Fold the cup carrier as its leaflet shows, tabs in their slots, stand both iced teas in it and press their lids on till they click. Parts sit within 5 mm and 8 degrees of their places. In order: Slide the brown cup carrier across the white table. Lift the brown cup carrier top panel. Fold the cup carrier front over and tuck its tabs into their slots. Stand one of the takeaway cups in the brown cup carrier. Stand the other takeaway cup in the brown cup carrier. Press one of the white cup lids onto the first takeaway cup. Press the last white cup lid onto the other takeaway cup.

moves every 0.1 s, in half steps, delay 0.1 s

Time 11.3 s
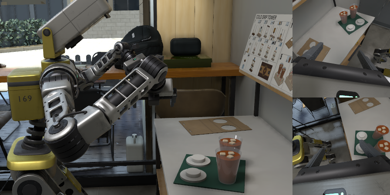C515 R504573511501566575600499500110e452571432 L502577629559562449420534450110e416587678

hold
B500500503
B500500511
B500500522
L499500502 B500500533
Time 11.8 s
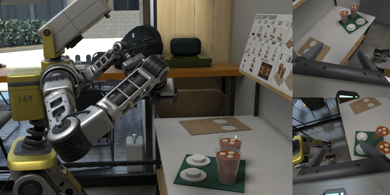C515 R505573513499566576600499502110e453571432 L500577631560563450421534448110e415587678

R500500503 B500500543
B500500552
B500500559
L499500502 B500500566
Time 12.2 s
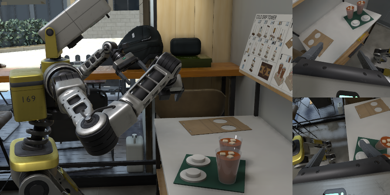C515 R509573528488566575599499516110e468570439 L488577644566562459429534438110e399586678

B500500571
B500500575
B500500578
B500500579
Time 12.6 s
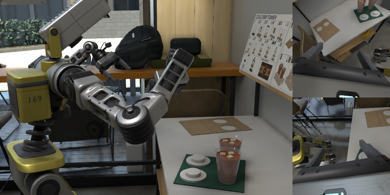C515 R513573551472566570593499538110e491570455 L466576660574562474445534424110e372586674

B500500577
B500500574
B500500571
B500500566
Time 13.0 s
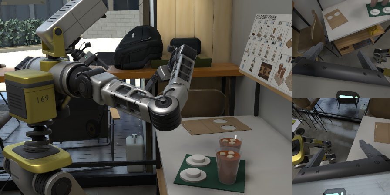C515 R509573579455566561580499560110e516570484 L436576672578562494466534412110e339586659

B500500558
B500500550
B500500541
B500500532
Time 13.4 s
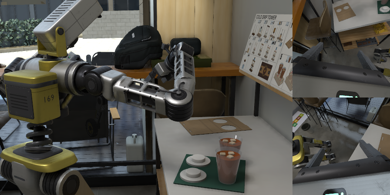C515 R505573593447566553570499571110e524570499 L419576675578562506479534408110e326586650

L503500500 B500500521
R501500498 B500500510
L503500500 B505500502
B516500500
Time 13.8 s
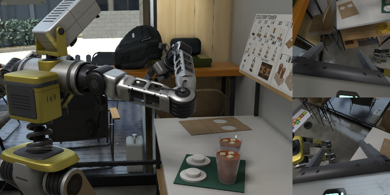C515 R502573599444566551566499575110e527570507 L413576675578562510484534407110e319587644

B530500500
B542500500
B552500500
B558500500
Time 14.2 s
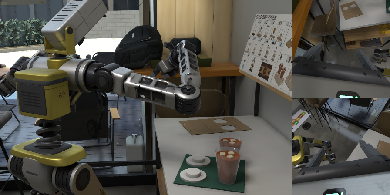C515 R511573614444566551567499575110e536571522 L421576691578562510484534407110e328587660

B561500500
B559500500
B554500500
B545500500
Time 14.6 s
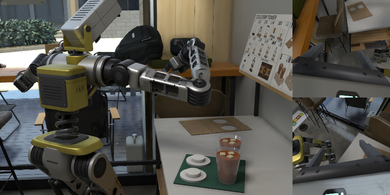C515 R524573637444566551566499575110e548571545 L434577714577563510484534407110e341587682

B534500500
B521500500
hold
B500500495
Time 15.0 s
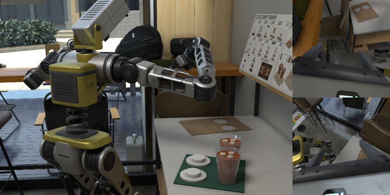C515 R529573646444566551566499575110e553571554 L439577723577563510484534407110e346587691

B499500487
B500500478
R503502500 B500500469
L501500498 B500500461
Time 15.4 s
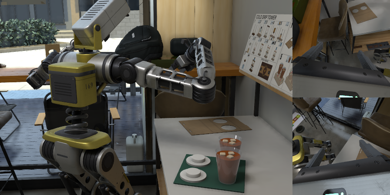C515 R531573641447566553570499571110e551571549 L445577722578562506480534408110e349587694

B501500454
R500500500 B501500447
L502500501 B500500440
B500500434
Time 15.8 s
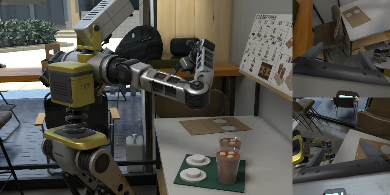C515 R536573625455566561580499560110e543571534 L463577718578562494466534412110e363587705

B500500430
R500500500 B500500426
B500500423
L501500498 B500500420
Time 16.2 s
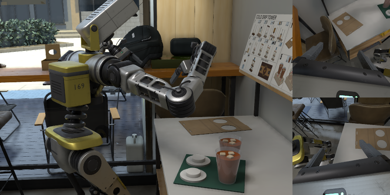C515 R539573598472566570592499538110e521571506 L491577707574563475446534423110e394587719

B500500419
B500500419
B500500420
B500500421
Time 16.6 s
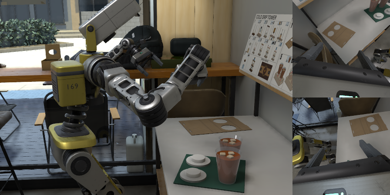C515 R536573575487565575598499518110e502572491 L513577691567563460430534437110e417587724

B500500424
B500500428
B500500432
B500500437
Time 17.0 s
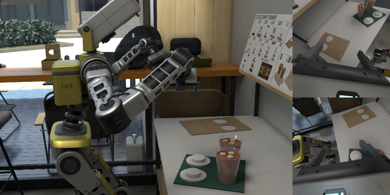C515 R526573550507565575600499492110e468572476 L534577668555563444417534457110e453587723

L499500502 B500500444
B500500451
B500500458
B500500465
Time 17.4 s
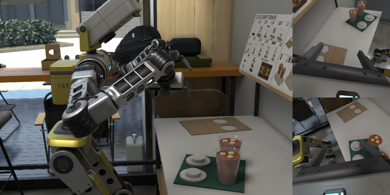C515 R517573536518565573597499477110e448571471 L543577651545563436411534470110e471587719

B500500473
R502500501 L499500502 B500500482
B500500491
L500498503
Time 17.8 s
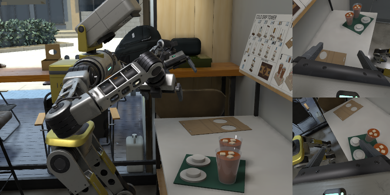C515 R513573531523566572596499471110e441571470 L545577644541563434409534475110e478587716

hold
hold
hold
L513516503499490507460
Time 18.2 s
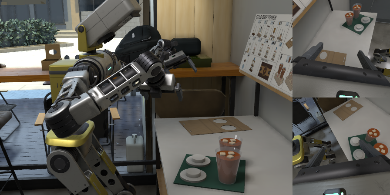C515 R513573531522566572596499471110e441571470 L546576645541562434409534475110e478586716

L527534508498476517500
L543560511496458529500
L558580516494442537500
L562594520496434539500
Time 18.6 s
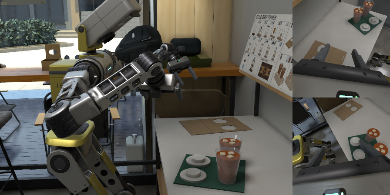C515 R513573531523566572596499471110e441571470 L553586647545568443413519454070e479587715

L557598523498432536500
L553600525498428530500
L550602528499426526500e519540460
L545604531501424520500e515546455
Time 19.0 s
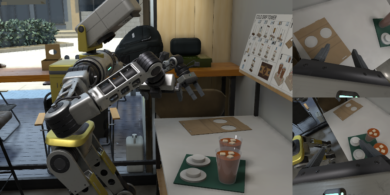C515 R513573531523566572596499471110e441571470 L565608652551579466447498415070e484593710

L541600533504422511500
L536590532506426502500
L529578528505436497500
L520556523505452494500
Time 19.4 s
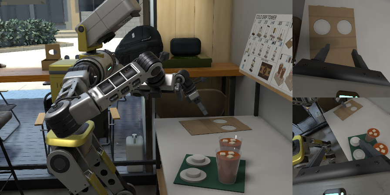C515 R513573531522566572596499471110e441571470 L574628658555584498499498400070e487602700

L512534516504470495500
L506516508503486497500
hold
hold
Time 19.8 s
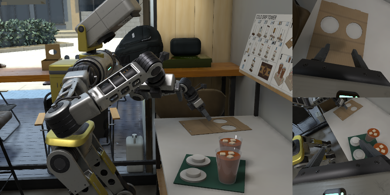C515 R513573531522566572596499471110e441571470 L576635661557582511519500402070e487606694

L500500500500500500500
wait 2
L509508505
L522518508
L535530512
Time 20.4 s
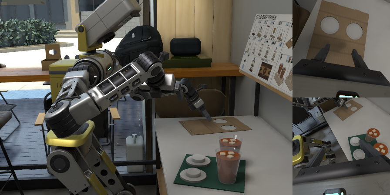C515 R513573531522566572596499471110e441571470 L579637662556582511519500402070e488606694

L541538514e518494489
L529538512e515490498
L513532506500500500500e507494501
L501522496
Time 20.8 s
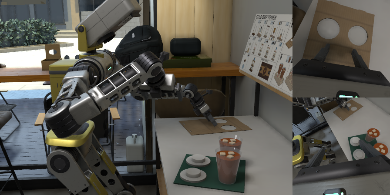C515 R513573531522566572596499471110e441571470 L585644664556582511519500402070e490605692

L493512481
L481514455499502502500
L470514431500506503500e502508489
L462516416500508503500e506504487
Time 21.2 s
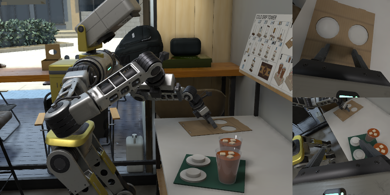C515 R513573531523566572596499471110e441571470 L583645659557581511518500402070e490606691

L461516411499508504500e512502484
L458516408499508504500e516500482
L458518408499508504500e524492481
L458518408499508504500e530486478
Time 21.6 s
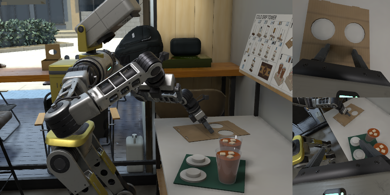C515 R513573531523566572596499471110e441571470 L575645638558581507513500401070e495605688

L457520407499508504500e531488471
L455520405499508504500e535484466
L455522408500508506500e539480462
L459522414500508506500e535480459
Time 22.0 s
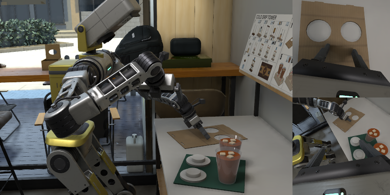C515 R513573531523566572596499471110e441571470 L568645622559581505509500400069e500602683

L461520423e531482458
L469512444499506507500e520488467
L479498463e511494481
R506504500502502501500 L487474481496500507500
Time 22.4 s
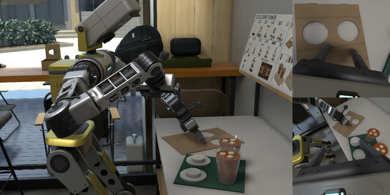C515 R513573531522566572596499471110e441571470 L562645608557582503505500400070e507597675

R512512495503508505460 L494450495492494509460
R529532491508520515460 L495456503480482520500
R550552488513530522460 L496476505468470531500
R563570489515536529472e513502501 L493494502460460540500
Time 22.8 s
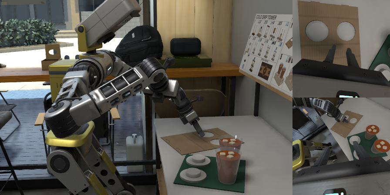C515 R520580529526564573591511459065e441570470 L560636607545589497519487403030e508596676

R569580494515540534500e533532508 L492502501453456544500
R572588509515540537500e551560518 L491504498452452546500
R570592524512536537500 L493502496452450546500
R564592540508532536500 L494498492451452547500
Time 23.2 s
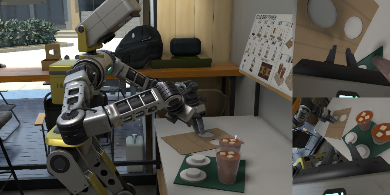C515 R533596530529563572572536440046e447577472 L559637607521595478554470421030e506598676

R559588551505528536500 L495498493451452547500
R554584563502524534500 L501498493451450547500
R549580572496522531500 L507498495452450549500
R545570582493520529500 L513494498452452549500
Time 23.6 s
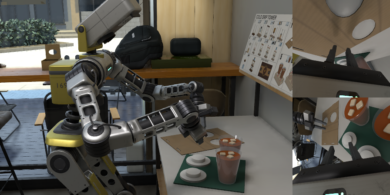C515 R545616542525568569547554430046e462590480 L558636606501585448588474460030e502604677

R542558589490518526500 L517488502451454547500
R539540595485516524500 L523476507451454547500
R535522600482514521500 L528466514449456549500
R533518603478514516500 L533456523448458550500
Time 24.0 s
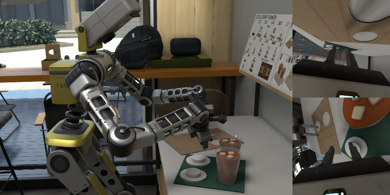C515 R555627564518579558525554420046e483597497 L564631607498555417600507503030e497609677

R530522603474514512500 L538450533447460549500
R528528602470516503500 L543446542445460548500
R530534600469516496500 L545444552444462549500
R532530600466514487500 L547446565442464548500
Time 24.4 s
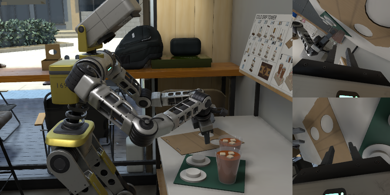C515 R561632584519589541514539409046e495596512 L571621615510523403588544519030e495611677

R537518601463516476500 L549448575439466545500e488510492
R539506595464516468500 L545454582442470542500e491510492
R537498585468514464500 L539462580446474538500
R530494563475510468500 L531472562459480528500
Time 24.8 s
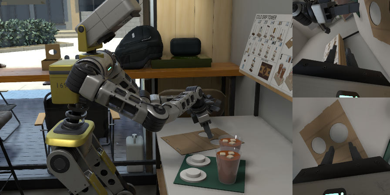C515 R570636607542590510506508401046e506591542 L583609634534484407560580508030e492613676

R520494541484506476500 L518482540474488517500
R511498518e505486525 L510490519488494508500
R503500505498500496500
hold
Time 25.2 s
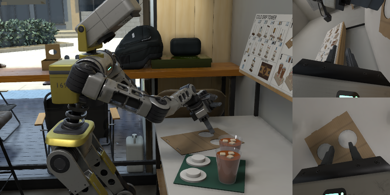C515 R573635612552586502504500400046e507588549 L585606639541476412552585501030e492613676

hold
hold
R499502502500494500500
R498504506500486500500
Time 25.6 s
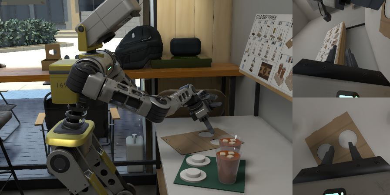C515 R573635612552586502505500400046e507588549 L585606639541476412553585501030e492613676

R495508512500478500500
R494510516500470500500
R496514517500468503500
R500520516500470503500
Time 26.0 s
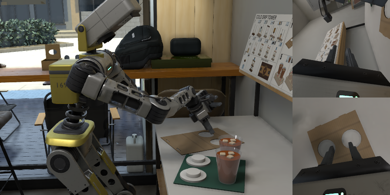C515 R572637616550586513526500403046e507589546 L585606639541476412553585501030e492613676

R508528515500478500500
R515532513500488500500
R515530510500494500500
R513526506501498498497
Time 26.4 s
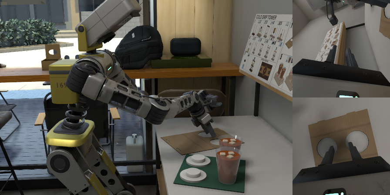C515 R574644618547586519537500407046e507590549 L585606639541476412553585501030e492613676

R509520505
R504512501500500500497
R502506501500500500497
R502506501500500500497
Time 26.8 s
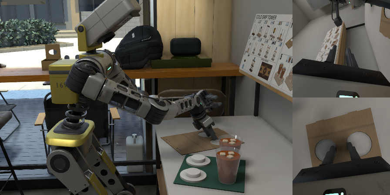C515 R575646619548586519537500407040e506591551 L585606639541476412553585501030e492613676

R503506500500502500497
R503506500500502500497
R501506498500500500497 L502502501
hold
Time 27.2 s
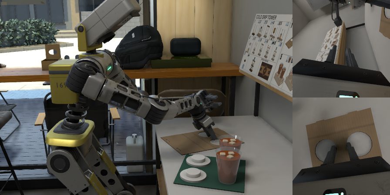C515 R575646619548586519537500407034e506591551 L585606639541476412553585501030e492613676

R501506498499500502497
hold
R501506498500502500497
hold
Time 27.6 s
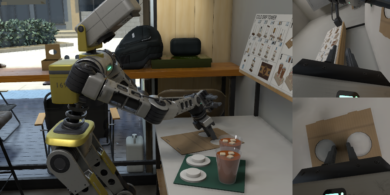C515 R575646619548586519537500407033e506591551 L585606639541476412553585501030e492613676

hold
R498496499501500496494
R498482499504500490500
R496456499509500481494
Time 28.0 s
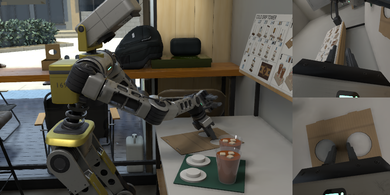C515 R575644619551584520537500407032e506591549 L585607639541476412553585501030e492613676

R493436496511500475500
R488428495512500471500
R487424494512500468500
R482424493513500466500
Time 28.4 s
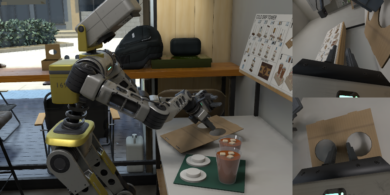C515 R573631618565571526537500407032e506592540 L585606639541476412553585501030e492613676

R480424493512500468500e512464452
R480436493511502472500e540394460
R482448490508506478494e547346483
R490466481506512487500e531362504
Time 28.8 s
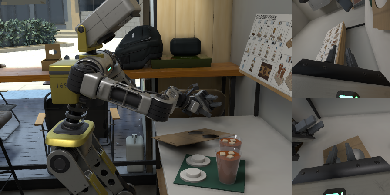C515 R568615616581550530535500406020e512573530 L585606639541476412553585501030e492614676

R498484487502508494500e514426512
R501498496
hold
hold
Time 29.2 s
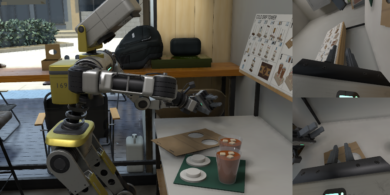C515 R568613615583548528532500405020e513564531 L585606639541476412553585501030e492614676

R500500500
R497504500499500502526
R493514499496498507500
R487528499493494518500
R481540497489490528500
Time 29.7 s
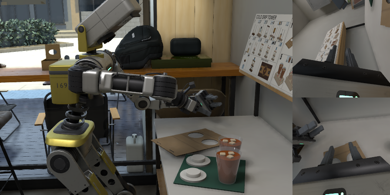C515 R566615615581552528533500406046e513564531 L585606639541476412553585501030e492614676

R474548496485488535500
R470552495484488537500e504478511
R470552498484488537500e504482517
R473546498484490534500
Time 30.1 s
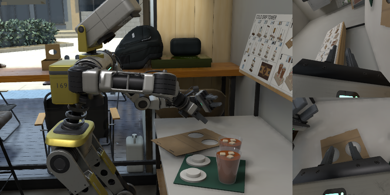C515 R561626614563573527541499409046e514560533 L585607639541476412553585501030e492615676

R477536496486490528500
R484526497493494520500
R490516499498496511500
R494506500499498504500
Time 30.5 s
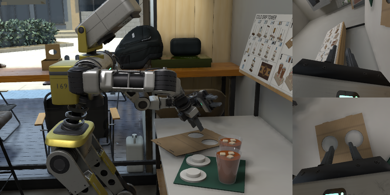C515 R557633613546585525546500411046e514560534 L585606639541476412553585501030e492614676

hold
hold
hold
R507512504
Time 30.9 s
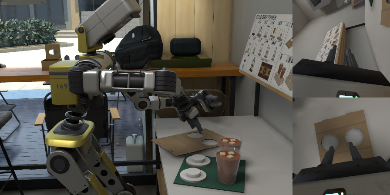C515 R556633613545586524547500412046e514560534 L585606639541476412553585501030e492614676

R516526509
R526540512
R529548515497500500500
R524544513
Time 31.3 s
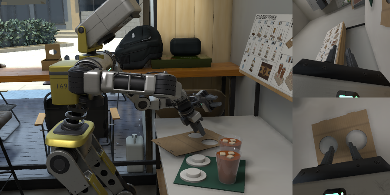C515 R560640615545586524547500412046e514564538 L585606639541476412553585501030e492614676

R513532509500500500497
R507520504
R504512501501500498497
hold
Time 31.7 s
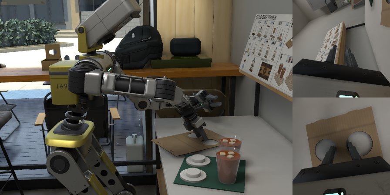C515 R563646617545586524547500412040e514570543 L585606639541476412553585501030e492614676

R503504500500500500497
hold
R503504500498502499497
hold
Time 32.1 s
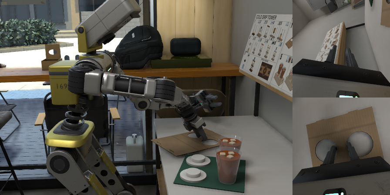C515 R563646617546586524547500412034e514570543 L585606639541476412553585501030e492614676

R501504498500500500497
hold
R501504498500500500497
R503504497500502500494
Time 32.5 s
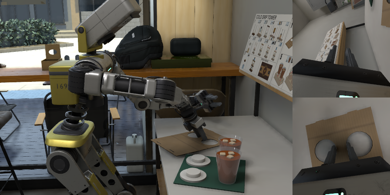C515 R563646617545586524547500412033e514570543 L585606639541476412553585501030e492614676

R507504495500504500500
R512502492497510500494
R519502487499516502500e499496510
R524500481500522500500
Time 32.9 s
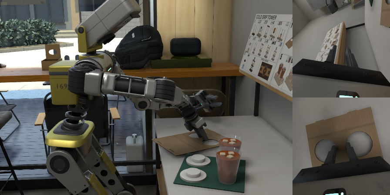C515 R566646616547586521541500409033e514569544 L585606639541476412553585501030e492614676

R528498480500526497500
R530494478500528497500
R528488480501528496500
R524480481502526491500
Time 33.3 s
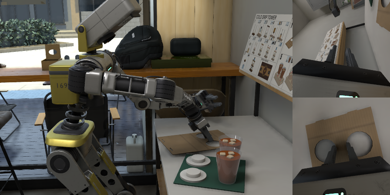C515 R572645611552585511521500402033e514570545 L585607639541476412553585501030e492614676

R520472483502522486500
R516464485503518481500
R509458489501514477500
R501454493501512474500
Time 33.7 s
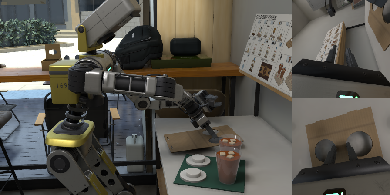C515 R575637608564577504507500400033e514567544 L585606639541476412553585501030e492614676

R495450493502508473500
R488450495502504473500e502476486
R484450497501502472500e502476494
R483452498501502472500
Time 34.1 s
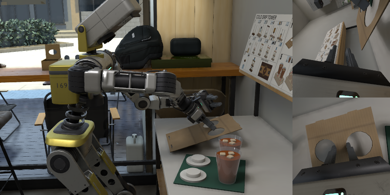C515 R573626607579562502503500400033e514562542 L585606639541476412553585501030e492614676

R480456499501500474500
R480460499501500477500
R484470500499500483500
R492482501499500489500
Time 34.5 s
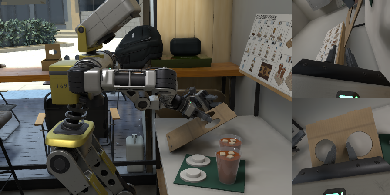C515 R569617606588547502503500400033e514560540 L585606639541476412553585501030e492614676

hold
hold
hold
hold
L501500490
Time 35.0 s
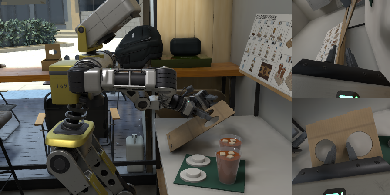C515 R569617606589545503503500400033e514560541 L585606639541476412553585501030e492614676

L501498480498500499500
L501498469
L500500460
L501500459
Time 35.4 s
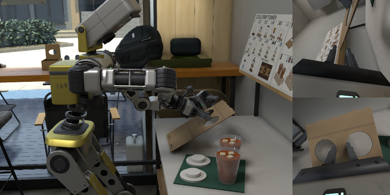C515 R568617606589546503503500400033e514560541 L585606635541475412553585501030e492615674

L502500464
L500498473
L500498484
L501500493
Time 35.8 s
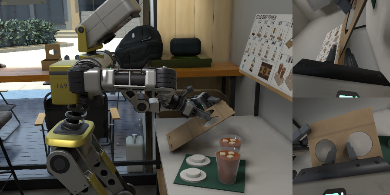C515 R568617606589546503503500400033e514560541 L586606627541475412553585501030e491616671

hold
hold
L500500500500500500470
hold
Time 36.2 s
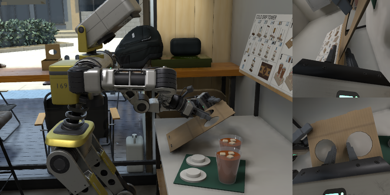C515 R568617606589546503503500400033e514560541 L586606626541475412553585501030e491616671

hold
hold
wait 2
R500500500500500500513
hold
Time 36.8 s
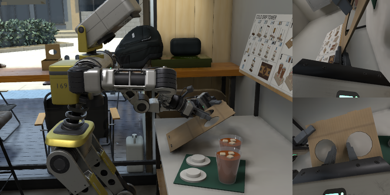C515 R569617606589545503503500400038e514560540 L586606626541475412553585501002e491616670

hold
hold
R497496500
R494492500
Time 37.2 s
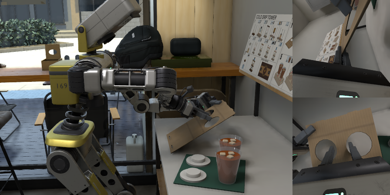C515 R568616607589546503503500400046e514559540 L586606626541475412553585501002e491616671

R489486498499496504500
R480482493496490510500
R475486486491478519491
R473500482488466529500e490454441
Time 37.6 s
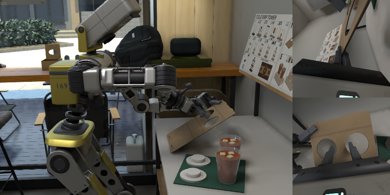C515 R565614606586550507509499400045e514557538 L586606626541475412553585501002e491616671

R473510476486456538500e484448433
R468516472484452542500e479444436
R467516471486452541500e478452449
R467514471486450538500
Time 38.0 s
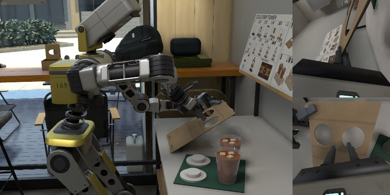C515 R557616599559576526545496411037e510543521 L586606626541475412553585501002e491616670

R467512471492448527500
R466514473501444514500
R466518473509446502500
R471518475514450496500
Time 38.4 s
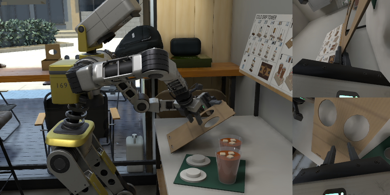C515 R551619594537583542574501433037e506540513 L586606626541475412553585501002e491616670

R472518478517452493500
R473516479516454490500e469570436
R473514479516456490500e463600433
R473516476515458492500e456604443
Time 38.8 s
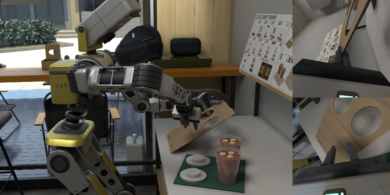C515 R544623589521573564594503466037e497555496 L586606626541475412553585501002e491616670

R474522478515460492500e459592462
R476530482515462492500e469578481 L500502500498500499500
R485538487508476494500 L500504500500500494500
R494544495503488497500 L500508497501500490500
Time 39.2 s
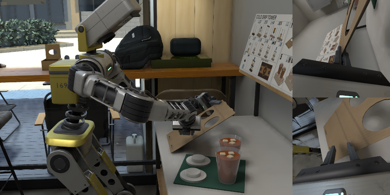C515 R540628584508566574599501489037e491569491 L586607626541475412554584501002e491616670

R499544502 L498512499502500486500
R499546502 L497516497502500483500
R498546499 L493516499500500482500
R497546500 L490516499499500480500
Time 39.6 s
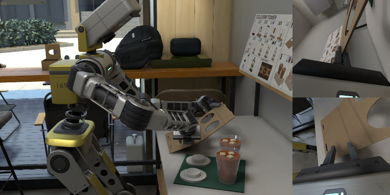C515 R540638584507565575600499492037e490577493 L585610626537472412565576503002e493615668

R496546499 L490514499499500483500
R496542499 L493508499498500487500
R496538499 L496502502
R497532500 L499498502
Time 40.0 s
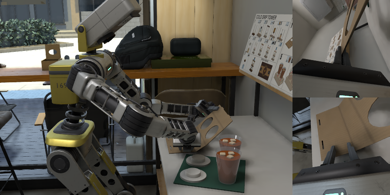C515 R540644584507565576600499492037e490581494 L583613626534469411572570503002e494614668

R494532498 L502498501496500499500
R494534495
R494534495
hold
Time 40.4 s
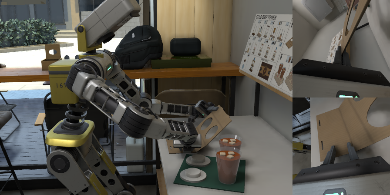C515 R540644585507564577600499492037e490582495 L582613626533468411572569503002e494614667

hold
L494490500497500492500
L479480500499500480500
R493534496 L459470499499498465500
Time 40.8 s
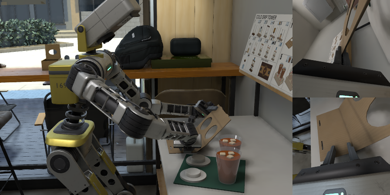C515 R540644585507563577600500492037e490583495 L580611626531466411577564502002e493615667

L444464497500500455500
L436466494501500448500e468524491
L432472493502500446500e471522488
L432480493502500446500
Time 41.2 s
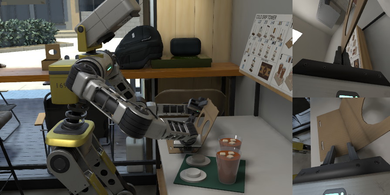C515 R540644585507563577600499492037e490583495 L568604626518457411594535503002e488619667

L433486492502500446500
L436492492502500446500
L438498491502500446500
L438504491503500444500
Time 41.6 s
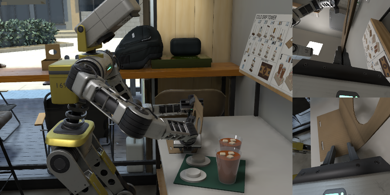C515 R540644585507563577600499492037e490583495 L552600626498454411599490503002e482623666

L441508491503500444500
L444514491503500444500
L444520491503500444500e482504524
L447524491503498444500e480500541
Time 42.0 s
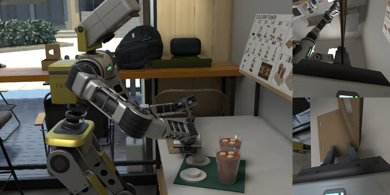C515 R540644585507563577600499492037e490583495 L540601625482459411589455503002e479624667

L450528491505498446500e482498542
L460530491505498446500e490492542
R494534495 L468530491503498444500e496488541
L475532492505498443500e500486540
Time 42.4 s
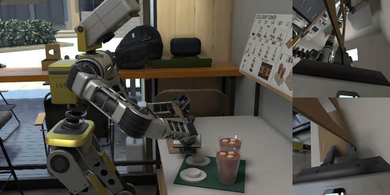C515 R540644585507564577600499492037e490583495 L529605625467470411564423502002e476623676

L481532491505498443500e500484540
L484534491505498446500e500482540
L484534491505496446500e495488530
L487536491503496444500e490496518
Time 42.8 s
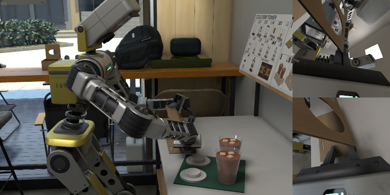C515 R540644585507563577600499492036e490583495 L523612625457490410522402501002e476619686

L491536492503496444500e490494521
L491538492503496444500e489492525
L494540492503496444500e483496520
L497540492503496444500
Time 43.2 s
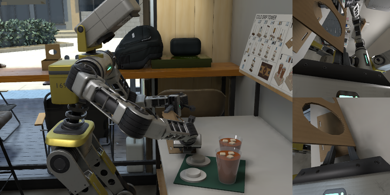C515 R540644585507563577600499492037e490583495 L520618625457509410480402500002e474617690

L499538492502496443500
L501538493502496443500
L502536494500496445500
L505536494500496445500
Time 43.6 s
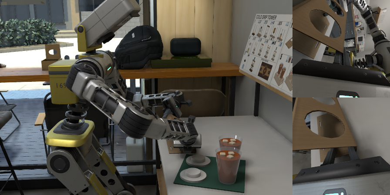C515 R540644585507563577600499492037e490583495 L519625625463525410447415499002e471617692

L508534494500496445500
L509532492500498445500
L511530494500498445500
L514528493500498442500e463512494
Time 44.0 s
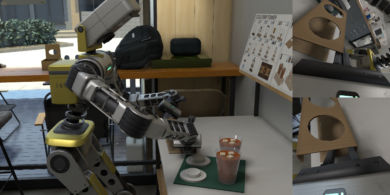C515 R540644585507563577600499492037e490583495 L520631625476538411417444498002e465618694

L514528493499498443500
L514526493499498446500
L512524495499498449500
L508526494499498459500
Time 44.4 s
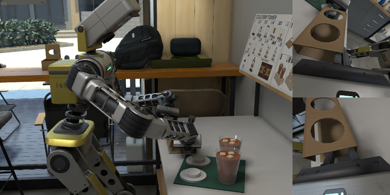C515 R540644585507563577600499492037e490583495 L522636625493545411402482498002e458620694

L501528493500498473500
L500524494498498485500
L501522493
L505516494
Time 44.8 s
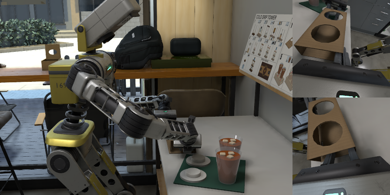C515 R540644585507563577600499492037e490583495 L521641625502546411400500498002e451621693

L508510494
L511510494
L512512495498498499500
L512512495
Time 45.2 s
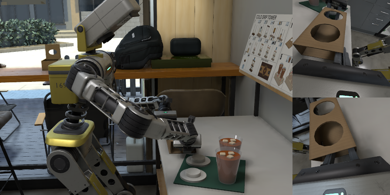C515 R540644585507563577600499492037e490583495 L522641625502546411400499498002e452621693

L512512495
L514512493
L514514493
L512514495
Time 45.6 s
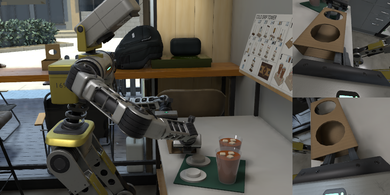C515 R540644585507564577600499492037e490583495 L523641625502546411400500498002e453621693

hold
L508516494
L502512494
L500512494
L500514494
hold
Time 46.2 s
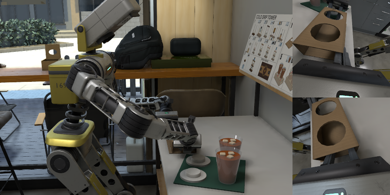C515 R540644585507563577600499492037e490583495 L524642625502546411400501498002e453621692

hold
R494528495 L500512494499500502518
R494522495 L498510496
R494512492 L502502501
R495502488 L504492511500498500500
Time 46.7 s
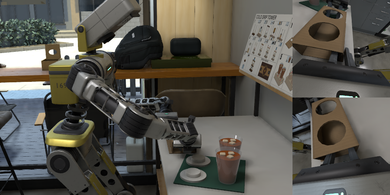C515 R540644584506564576600500492037e490582494 L523643624502545411400500498020e453622692

R497492470492500501500 L502490525
R497480455489500501500 L500486540e494490516
R496462446487500499500 L498476548e493486520
R499450449486504501540 L501464551503500500540e496480529
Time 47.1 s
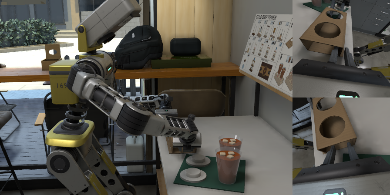C515 R539640575506570571600500492037e487576489 L523639632503545411400500497020e451619696

R510432458487514502540 L506448551510496501540e504474535
R520418467489526504540 L512434547516492503540
R533414471493540505531e486436480 L519424545521488503540
R542420470496552505500e486438485 L523422544527486502540e517476526
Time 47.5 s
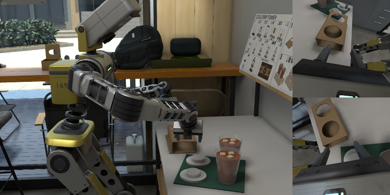C515 R543623567517575563596501473098e484563484 L526625643507555417400500491092e454612705

R546430471497556503500 L520430538526486504518e532456539
R546442471497558503500 L516444530520490504500
R546454469496558505500 L510468519511494502500
R546464469496558505500 L506486508506496500500
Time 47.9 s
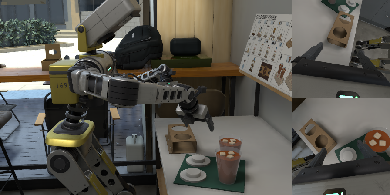C515 R552611561538577551579501439098e482555482 L529613649512567427401499484110e459605711

R545478467496560505500 L503496503
R545490467497560503500
R543502466497558503500e526486522
R540510466497558503500
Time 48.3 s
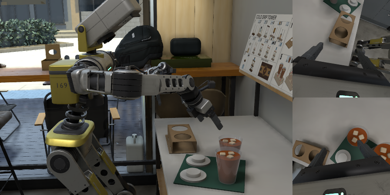C515 R561606554553580529546501411098e485550484 L530612650513568428402500482110e461603712

R538520469497556503500
R532528472497548503500
R524524479497536503500
R515516486499522502500
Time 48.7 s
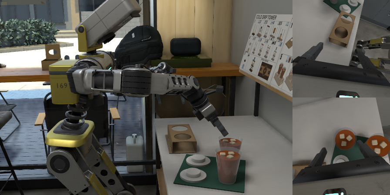C515 R569611548558581505509500400098e491550490 L530612650513568428402500482110e461604712

R505508494500510500500
hold
hold
R507510495
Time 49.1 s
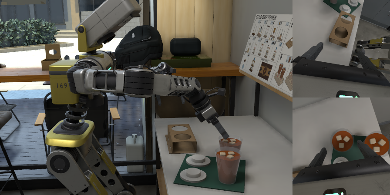C515 R570612546558582501502500400098e493551492 L530612650513568428402500483110e461604712

R514524491
R524542491
R532554494e518520519
R534556498
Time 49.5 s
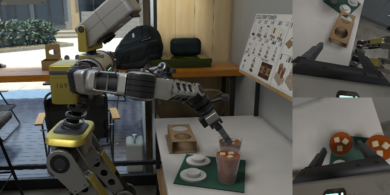C515 R575621544558582501502500400098e496554494 L530612650513568428402500483110e461604712

R530548499
R521534500
R514520499
R507508501
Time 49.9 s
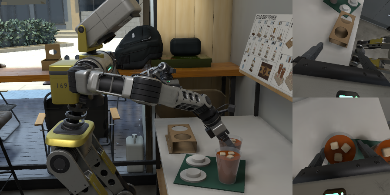C515 R580628544558582501502500400098e499559498 L530612650513568428402500483110e461604712

hold
hold
R498500499500500500486
hold
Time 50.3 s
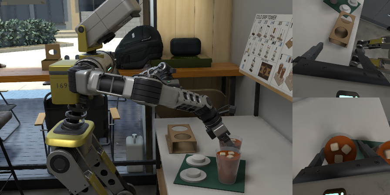C515 R581629545558582501502500400095e499559498 L530612650513568428402500483110e461604712

hold
hold
R500502500500500500495
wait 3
R500494500
R499486502
R495466512500498500500
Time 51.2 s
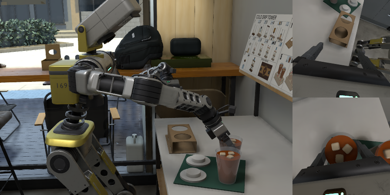C515 R580629544558582501502499400088e499559498 L530612650513568428402500483110e461604712

R489452525500494500500
R479446543501490498500
R469452560501486498500e502472504
R461462575500482500500e508476512
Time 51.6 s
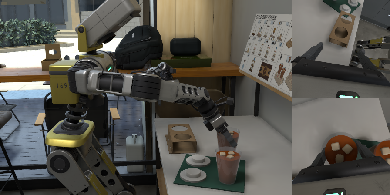C515 R577619551558582504508500400088e499553498 L530612650513568428402500483110e461604712

R455472582500480500500e513482519
R453478587500480500500e516486524
R453482587500478500500e519492530
R452490588500478500500e521494534
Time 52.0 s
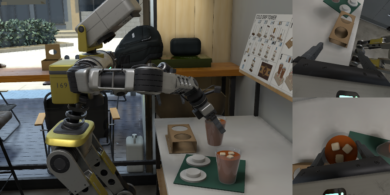C515 R569614567557582512520500402088e501551501 L530612650513568428402500483110e460604712

R452494588502478501500e521492537
R451496587502478501500
R451496587500478500500
R452496588500478500500
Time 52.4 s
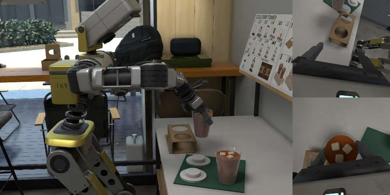C515 R557612589553582522538500408088e507550512 L530612650513568428402500483110e461604712

R451498590500478500500
R451498587500480500500e521498558
R453498584500480500500e518496558
R460496574501482498500e513496552
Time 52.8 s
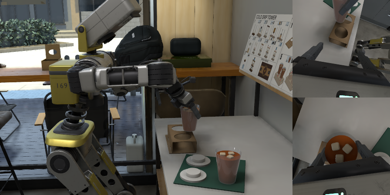C515 R546612608549582530553500415088e512550524 L530612650513568428402500483110e461604712

R466498560503484500500
R474496541500490500500
R483498525500494500500
R494498513
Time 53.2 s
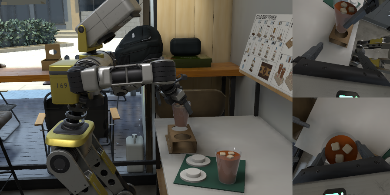C515 R540612620546582535561500421088e513550531 L530612650513568428402500483110e461604712

hold
hold
hold
R498508499
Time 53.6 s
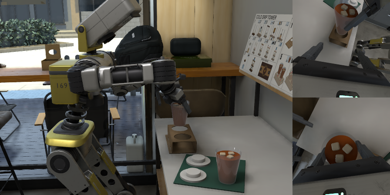C515 R539612621546582535561500421088e513550532 L530612650513568428402500483110e461604712

R498520499
R498538499
R500550500
R500552500
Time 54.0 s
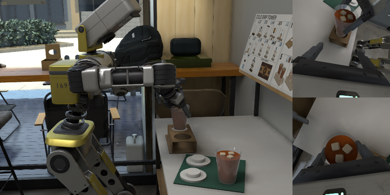C515 R539620621546582535561500421088e514555532 L530612650513568428402500483110e461604712

R498546499
R498534499
R498522499e500506506
R498514499e500502503
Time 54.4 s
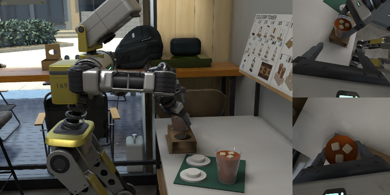C515 R539628621546582535561500421088e514560533 L530612650513568428402500483110e460604712

R500508500500500500510
hold
hold
hold
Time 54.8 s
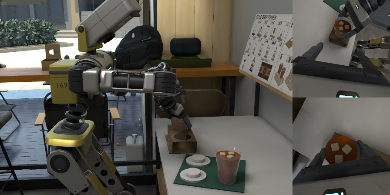C515 R539629621546582536561500421098e514561533 L530612650513568428402500483110e460603712

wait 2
R492488493
R485472487
R473450479
R467436471
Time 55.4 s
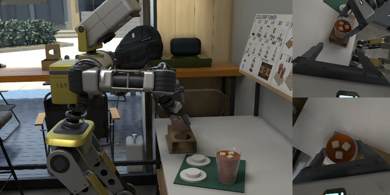C515 R537625619546581536561500421098e514559532 L530612650513568428402500483110e460604712

R476438455500504500500e488452453
R490448438499510502500
R510462421499518502500
R526476406499524502500
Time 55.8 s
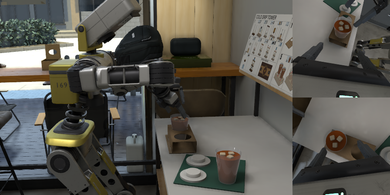C515 R533612608547582533557500418098e511550522 L530612650513568428402500483110e460603712

R533486399499528502500e465486424
R534488397500528500500e459488425
R533490396500526500500e455492429
R533492396500526500500e453496432
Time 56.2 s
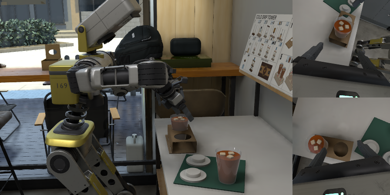C515 R541609583553582522537500407098e501547502 L530612650513568428402500483110e460604712

R533496396499528502500e453500441
R533498396499528502500e454502449
R534500397500528500500e453504451
R533502396500526500500e453506456
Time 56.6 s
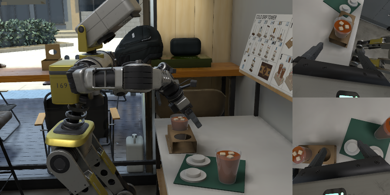C515 R547608563556582512520500402098e493547492 L530612650513568428402500483110e460604712

R533506396499526502500e456508462
R531506397499528502500e461508469
R531508397500528500500e464508474
R531510397498526499500
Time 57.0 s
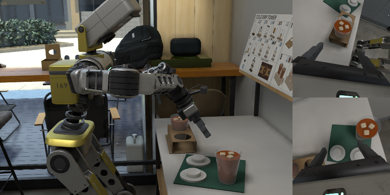C515 R555609537556583499497501400098e481549482 L530612650513568428402500483110e460604712

R527514405497524500500
R525514416500522500500
R519510439500518500500
R510506461500512500500
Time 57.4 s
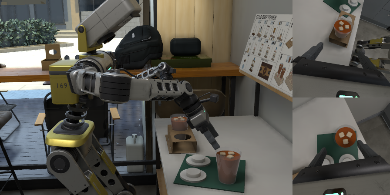C515 R560612520556583490482500402098e477551479 L530612650513568428402500483110e460604712

R506502481
hold
R500500500
hold
hold
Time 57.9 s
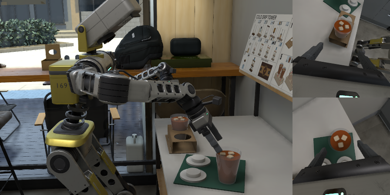C515 R561613517555583488479500402098e476552478 L530612650513568428402500483110e461604712

R507512501
R517526499
R528542498e528510517 L500500500
R534554498e531510519
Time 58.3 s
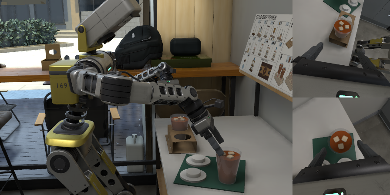C515 R564618516555583488478500402098e479553480 L530612650513568428402500483110e460604712

R532552496498500499500
R527544494
R520530496
R513520498
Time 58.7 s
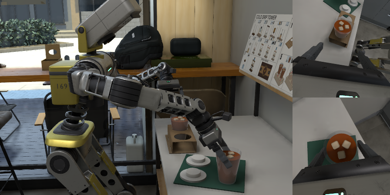C515 R570627515555582487478499402098e484556483 L530612650513568428402500482110e461604712

hold
hold
hold
R500500500500500500486
hold
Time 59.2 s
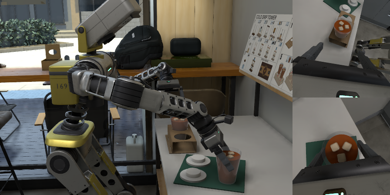C515 R571629515555582487478500402098e485557484 L530612650513568428402500483110e461604712

hold
hold
R500500500500500500495
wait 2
R500492500
R499484504
R497466516500496500500
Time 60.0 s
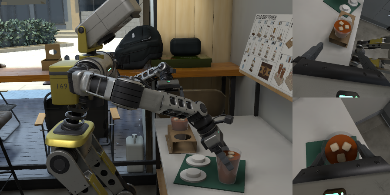C515 R571629515555583487478499402087e485557484 L530612650513568428402500483110e461604712

R489454530500492500500
R479450551500488500500
R471458573500482500500
R465470589500478500500e511482509
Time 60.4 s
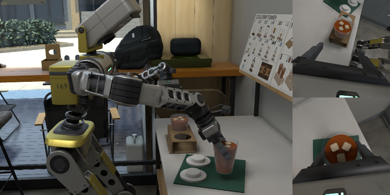C515 R567619524556583491486500401087e484553484 L530612650513568428402500483110e461604712

R461480599500476500500e518484516
R460482601500474500500e523488520
R459484602500474500500e526492522
R459484602501474498500e530490529
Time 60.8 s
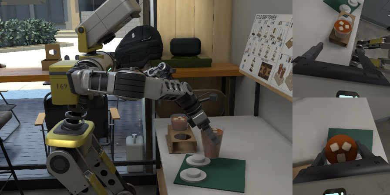C515 R560615543556583500502499400087e487551487 L530612650513568428402500483110e461604712

R459488602500474500500e533494532
R460488601500474500500e537492540
R457492601502474501500e537496543
R459494599502474501500e539496553
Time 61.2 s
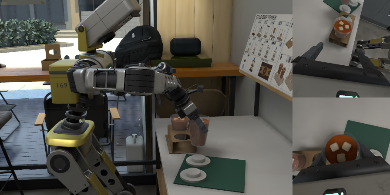C515 R551613565555582511521499402087e495549494 L530612650513568428402500483110e460603712

R460496598500476500500e539496553
R465498586501478498500e533496553
R469498569500482500500
R479496548500488500500
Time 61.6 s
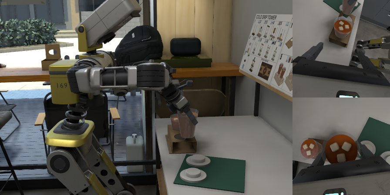C515 R543612586552583521539499408087e503548505 L530612650513568428402500483110e460604712

R487498531500492500500
R494498513
hold
hold
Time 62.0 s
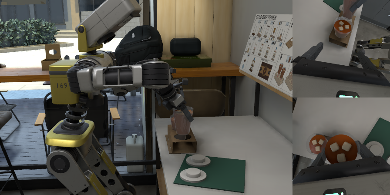C515 R540612593551583525545499411087e506548510 L530612650513568428402500483110e460604712

hold
R500510500
R500522500
R498538499
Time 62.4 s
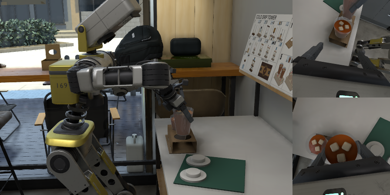C515 R540614593551583525545499411087e506549510 L530612650513568428402500483110e460604712

R498550499
R500552500
R500546500e505526504
R498534499e502518507
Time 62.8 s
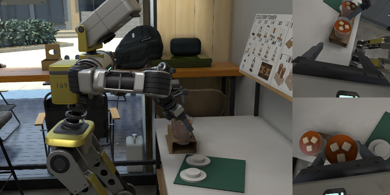C515 R540626593551583525545499411087e507557511 L530612650513568428402500483110e460604712

R498524499e500514503 Le500500500
R500514500e500510500
R500508500500500500511e500506500
hold
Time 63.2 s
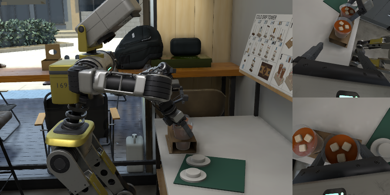C515 R540629593551582525545499411092e507560512 L530612650513568428402500483110e460603712

hold
hold
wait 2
R493488496
R482472493
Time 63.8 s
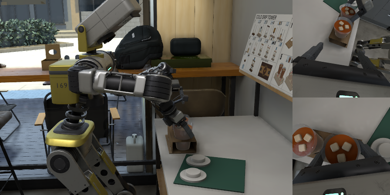C515 R539629593551583525545499411098e507559511 L530612650513568428402500483110e460604712

R472450486
R465434480e484456473
R471428469500502500500e478446465
R486430458502504501500e467450455
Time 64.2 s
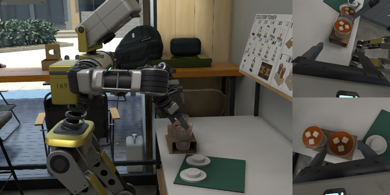C515 R533616588551582525544499410098e504551505 L530612650513568428402500483110e460604712

R507444440500508503500
R523464425499512504469
R533494417497514503500
R533524417499514502500
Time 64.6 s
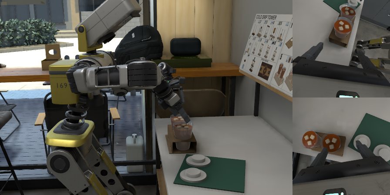C515 R537608573551583520537500407067e494546493 L530612650513568428402500483110e460604712

R529552424500512503500e463526460
R527568433500510503500e472528471
R522574445499508502500
R518570455499508502500
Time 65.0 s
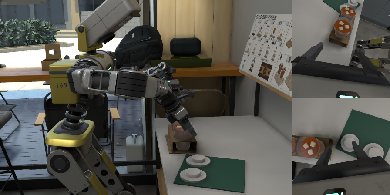C515 R542621558551584516530500404067e487553486 L530612650513568428402500483110e460603712

R512554468
R507534482500504500500
R502516494
R501504498
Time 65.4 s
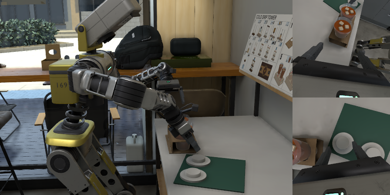C515 R544629554551585515527501404067e486557485 L530612650513568428402500483110e460603712

hold
hold
R506510500
R510522501
R517536502
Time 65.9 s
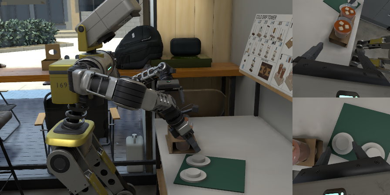C515 R545631553551585514526500404067e487559486 L530612650513568428402500483110e460603712

R521542503498498499500e520514517
R519540503
R516532503500500500497
R509522502
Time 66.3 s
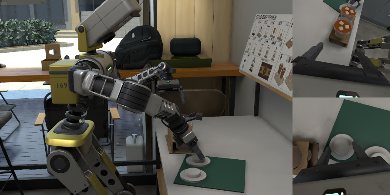C515 R549639554551585514527500404067e490561488 L530612650513568428402500483110e460604712

R506512502500500500497
hold
R500500500500500500497
hold
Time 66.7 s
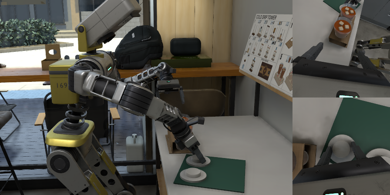C515 R550642554551585514527500404061e491563490 L530612650513568428402500483110e460603712

R500500500500500500497
hold
R500500500500500500497
hold
R500498500
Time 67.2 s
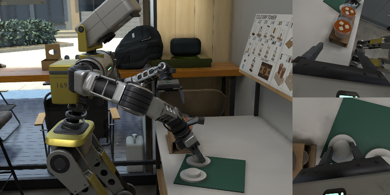C515 R550642554551585514527500404054e491563490 L530612650513568428402500483110e460603712

R500492500500500500497
R499482502
R496464507
R494446516500498500497
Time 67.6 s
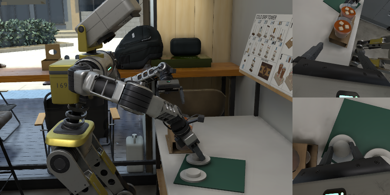C515 R550639555551585514527500404052e491562489 L530612650513568428402500483110e460603712

R492428525500496500500e502460501 Le499500502
R489420530500496500500e505452504
R487418536500494500500
R484424542500492500497
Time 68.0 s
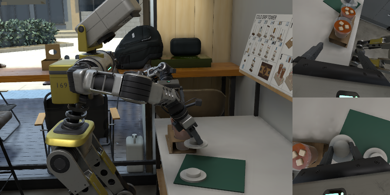C515 R547621562551585516530500405051e491552490 L530612650513568428402500483110e460603712

R480438554500492500500
R473454567500490500500
R470472577499490502500e537478546
R468484586500488500497e542480558
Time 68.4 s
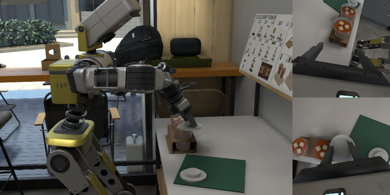C515 R543611573550585519536500407049e495548494 L530612650513568428402500483110e460603712

R466490590500486500500
R466490587500486500500
R471492576500488500500
R476494561500492500500
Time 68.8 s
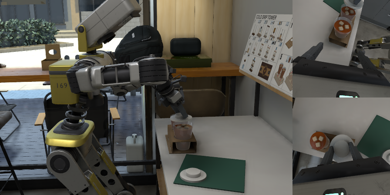C515 R535608594547585524546499411048e506545511 L530612650513568428402500483110e460603712

R482498542500494500500
R490498526502496501497
R496498510e502494510
hold
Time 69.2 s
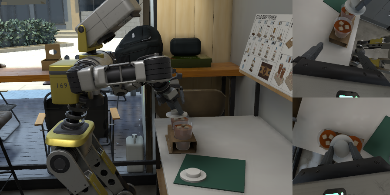C515 R532607601546585526548500413048e508545516 L530612650513568428402500483110e460603712

R500500500
hold
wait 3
R504504514499500502500
R509506529496500505500
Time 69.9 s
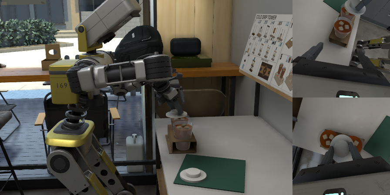C515 R532608601546585526548500413047e509544517 L530612650513568428402500483110e460603712

R516510551495500509500
R520516565492500512500
R522518569491500513500
R520514562494500513500
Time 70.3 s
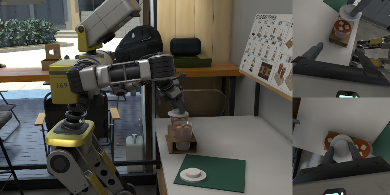C515 R536610611541589522548500413047e512546528 L530612650513568428402500483110e460603712

R513512543496500507500
R507510522497500503500
R503510508
R503510503
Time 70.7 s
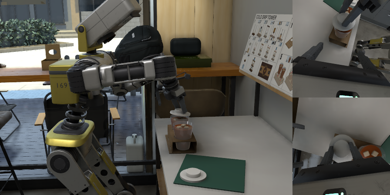C515 R539613621535592519548499413050e514548540 L530612650513568428402500483110e460603712

R501510498
R501508498500500500497
R497504497
R494502498
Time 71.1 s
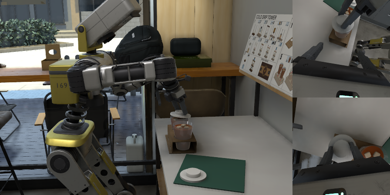C515 R539615621534592518548499413053e514549540 L530612650513568428402500483110e460603712

R493502496501500498507
R493502496
R494502495504500493500e498490493
R495504496506500490500e498492490
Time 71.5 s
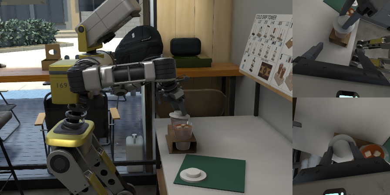C515 R538615620536591519548500412054e514549539 L530612650513568428402500483110e460604712

R497506497508500488507
R496506499509500487510
R496506499506500490506
R500504500504500493500
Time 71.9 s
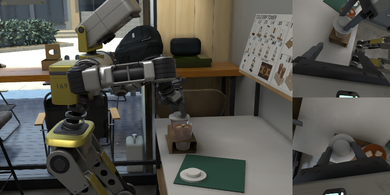C515 R537617619544586525548500413064e514549536 L530612650513568428402500483110e461604712

R502506501
R502510501
R502518501
R504524501
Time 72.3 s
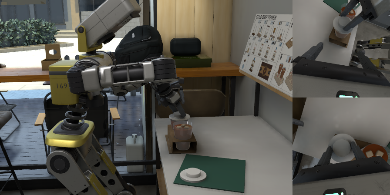C515 R537617620547584526548500413060e514550536 L529612650513568428402500483110e461604712

R504530501
R504532501499500502500
R503532500
hold
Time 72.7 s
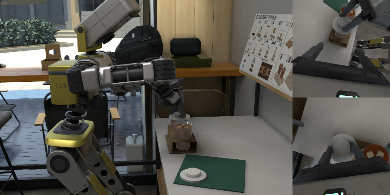C515 R537617620548584526549500413060e514550536 L529612650513568428402500483110e460604712

R504532501
hold
R504530501497500503507
R503522500
R500510497
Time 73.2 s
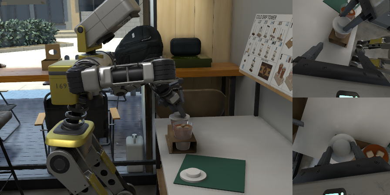C515 R537617620548583527549500413065e514550536 L529612650513568428402500483110e461604712

R497490495499500502500
R491468486500502500500
R493456462501506498500
R497462434501510498500e486470440
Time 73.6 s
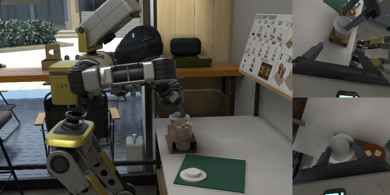C515 R536614618548584526548500412067e513548534 L530612650513568428402500483110e461604712

R501476408500514500500e478472425
R503488394499516502500
R504498386499516502500
R504504386499518502500
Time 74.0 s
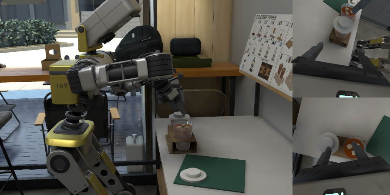C515 R536608597551584521538500407067e506544512 L530612650513568428402500483110e460604712

R501510387499518502500e450504411
R502516388499518502500e443506413
R502522388500516500500e435516417
R502528388500516500500e430520423
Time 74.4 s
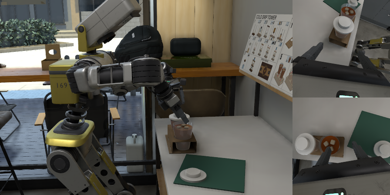C515 R536610575552584514527500404067e497545498 L530612650513568428402500483110e460603712

R502532391499518502500e430522434
R503538394499518502500e428524440
R503544394499516502500e425526446
R501546395499516502500e429526457
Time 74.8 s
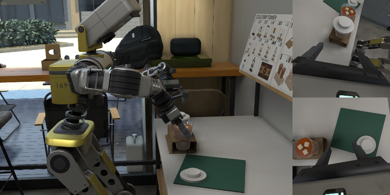C515 R536617551553584508514500401067e481550482 L530612650513568428402500483110e460604712

R501546405499514502500e438520467
R502544419500512500500
R502532440498510499500
R500522460
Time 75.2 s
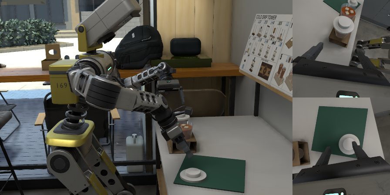C515 R537627528553585501503500400067e466555474 L530612650513568428402500483110e460603712

R502510483500502500500
hold
hold
hold
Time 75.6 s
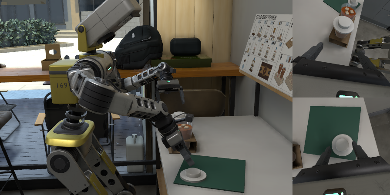C515 R537629525553585500501500400067e464556473 L530612650513568428402500483110e460603712

hold
R502510501
R507522501
R510536501
R514544499502502501500
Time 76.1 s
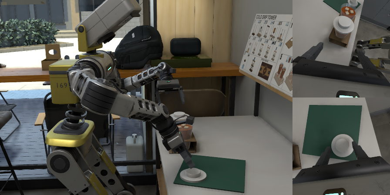C515 R538633525553585500501500400067e466557474 L530612650513568428402500483110e460603712

R513542501
R513532501500500500497
R507520501
R506512500500500500497
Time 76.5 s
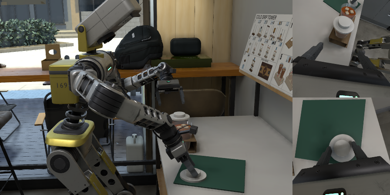C515 R540641525553585500501500400064e471560476 L530612650513568428402500483110e460603712

hold
R500502500500500500497
hold
R500500500500500500497
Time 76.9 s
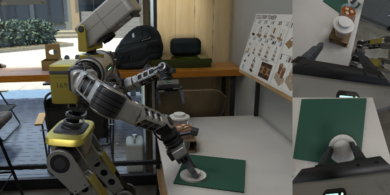C515 R541642525553585501501500400058e471560476 L530612650513568428402500483110e460603712

hold
R500500500500500500497
R500498500
R499494502
R499486504500500500497e503488500
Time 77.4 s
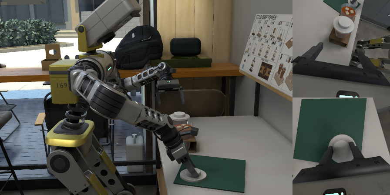C515 R541641525553585501501500400053e471560476 L530612650513568428402500483110e460603712

R496472520500498500500
R491460537500494500500
R485450556500490500497
R484446571500488500500
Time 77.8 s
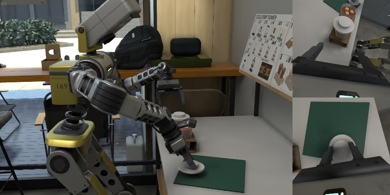C515 R539633533553585503505500400051e473557477 L530612650513568428402500483110e461604712

R481446579500488500500
R480444584500488500497e546472529
R480444584499486502500
R480444584500486500500
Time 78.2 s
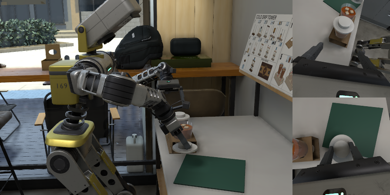C515 R535621551552585507515500401050e482551482 L530612650513568428402500483110e461603712

R479448585500488500500
R480452584500488500497e553468552
R482460575500488500500e546466551
R486470562502490501500
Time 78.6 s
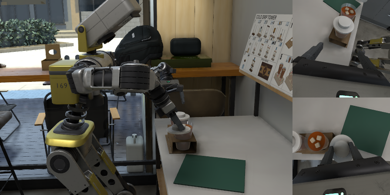C515 R531611567552585512523499403049e490547490 L530612650513568428402500483110e460604712

R489482543502492501500
R492490527
R497494513500498500500
R500498503500498500497
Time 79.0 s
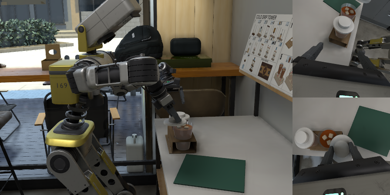C515 R529607575551585514527500404048e497543497 L530612650513568428402500483110e460603712

hold
hold
hold
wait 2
R508504512499502502500
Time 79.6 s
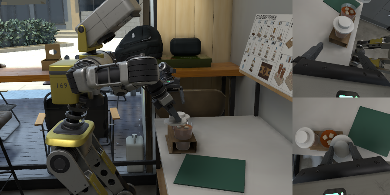C515 R529607575551585515528500404047e496543497 L530612650513568428402500483110e460603712

R516508527498502506500
R529512546496500510500
R537514558495498514500
R537516561497500516500e539500571
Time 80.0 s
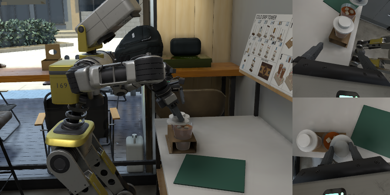C515 R535610584544589512528499404047e504543508 L530612650513568428402500483110e460603712

R532516557497500513500
R524514539498500509500
R514512520
R505508507
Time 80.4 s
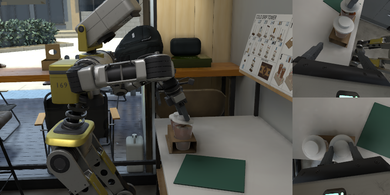C515 R540613593538592510527500404049e509544517 L530612650513568428402500483110e460603712

R502508501
R500508500500500500497
R500508500
R498506499
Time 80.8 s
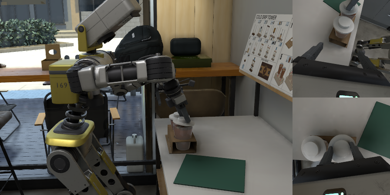C515 R540615593538592510527500404053e509546518 L530612650513568428402500483110e460603712

R494504498500500500507
R493502496
R490502496501500498500
R491504498502500494507
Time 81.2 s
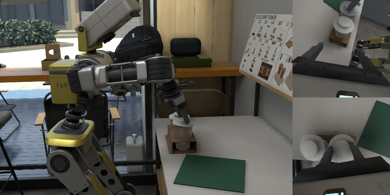C515 R539615593539592511527500404054e509546518 L530612650513568428402500483110e460603712

R493506499505500488500
R496508499505500486500
R496508499505500486510
R497510500504500490506
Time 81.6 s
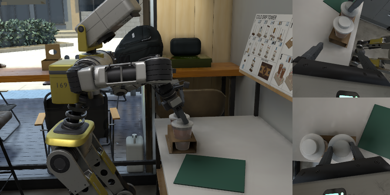C515 R538616592547588513527499404064e509547517 L530612650513568428402500483110e460603712

R500504500504500493500
R500506500
R503510500
R503518500
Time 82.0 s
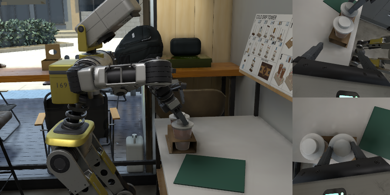C515 R538617593551585515528500404060e509548516 L529612650513568428402500483110e460603712

R503526500
R503530500e503510505
R506532500
hold
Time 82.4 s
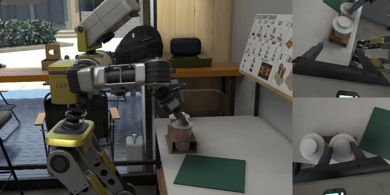C515 R538617593552584515528500404060e509548516 L529612650513568428402500483110e460604712

R504532498
hold
hold
R503524500499500504510
R501514498
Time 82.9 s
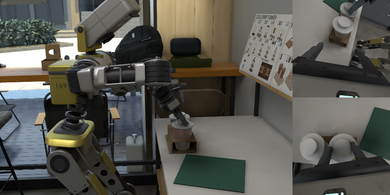C515 R538617593552584515528500404068e509548516 L529612650513568428402500483110e460604712

R497494497499500502500
R491472498500502500500
R484448497
R476436495501500498540e486456488
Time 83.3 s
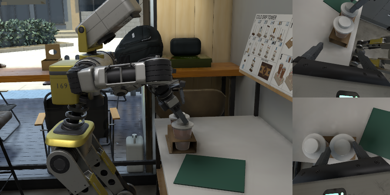C515 R536613592552584515527500404070e508547515 L530612650513568428402500483110e461604712

R468432491
R462428488
R461432487
R464440490
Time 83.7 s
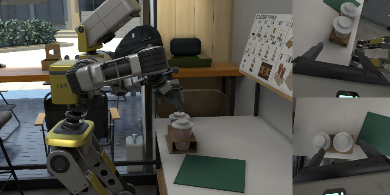C515 R529597590553584515527500404110e504537512 L530612650513568428402500483110e460603712

R474456493
R484472497
R494488498
hold
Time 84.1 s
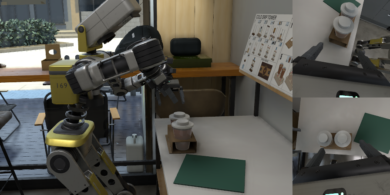C515 R524589589553584515527500404110e501531509 L530612650513568428402500483110e460603712

hold
hold
hold
hold
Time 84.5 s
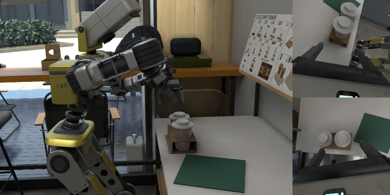C515 R524589589553584515527500404110e501532509 L530612650513568428402500483110e460603712

hold
hold
hold
hold
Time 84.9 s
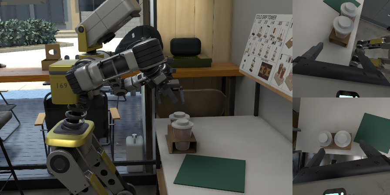C515 R524589589553584515527500404110e501532509 L530612650513568428402500483110e460603712

done
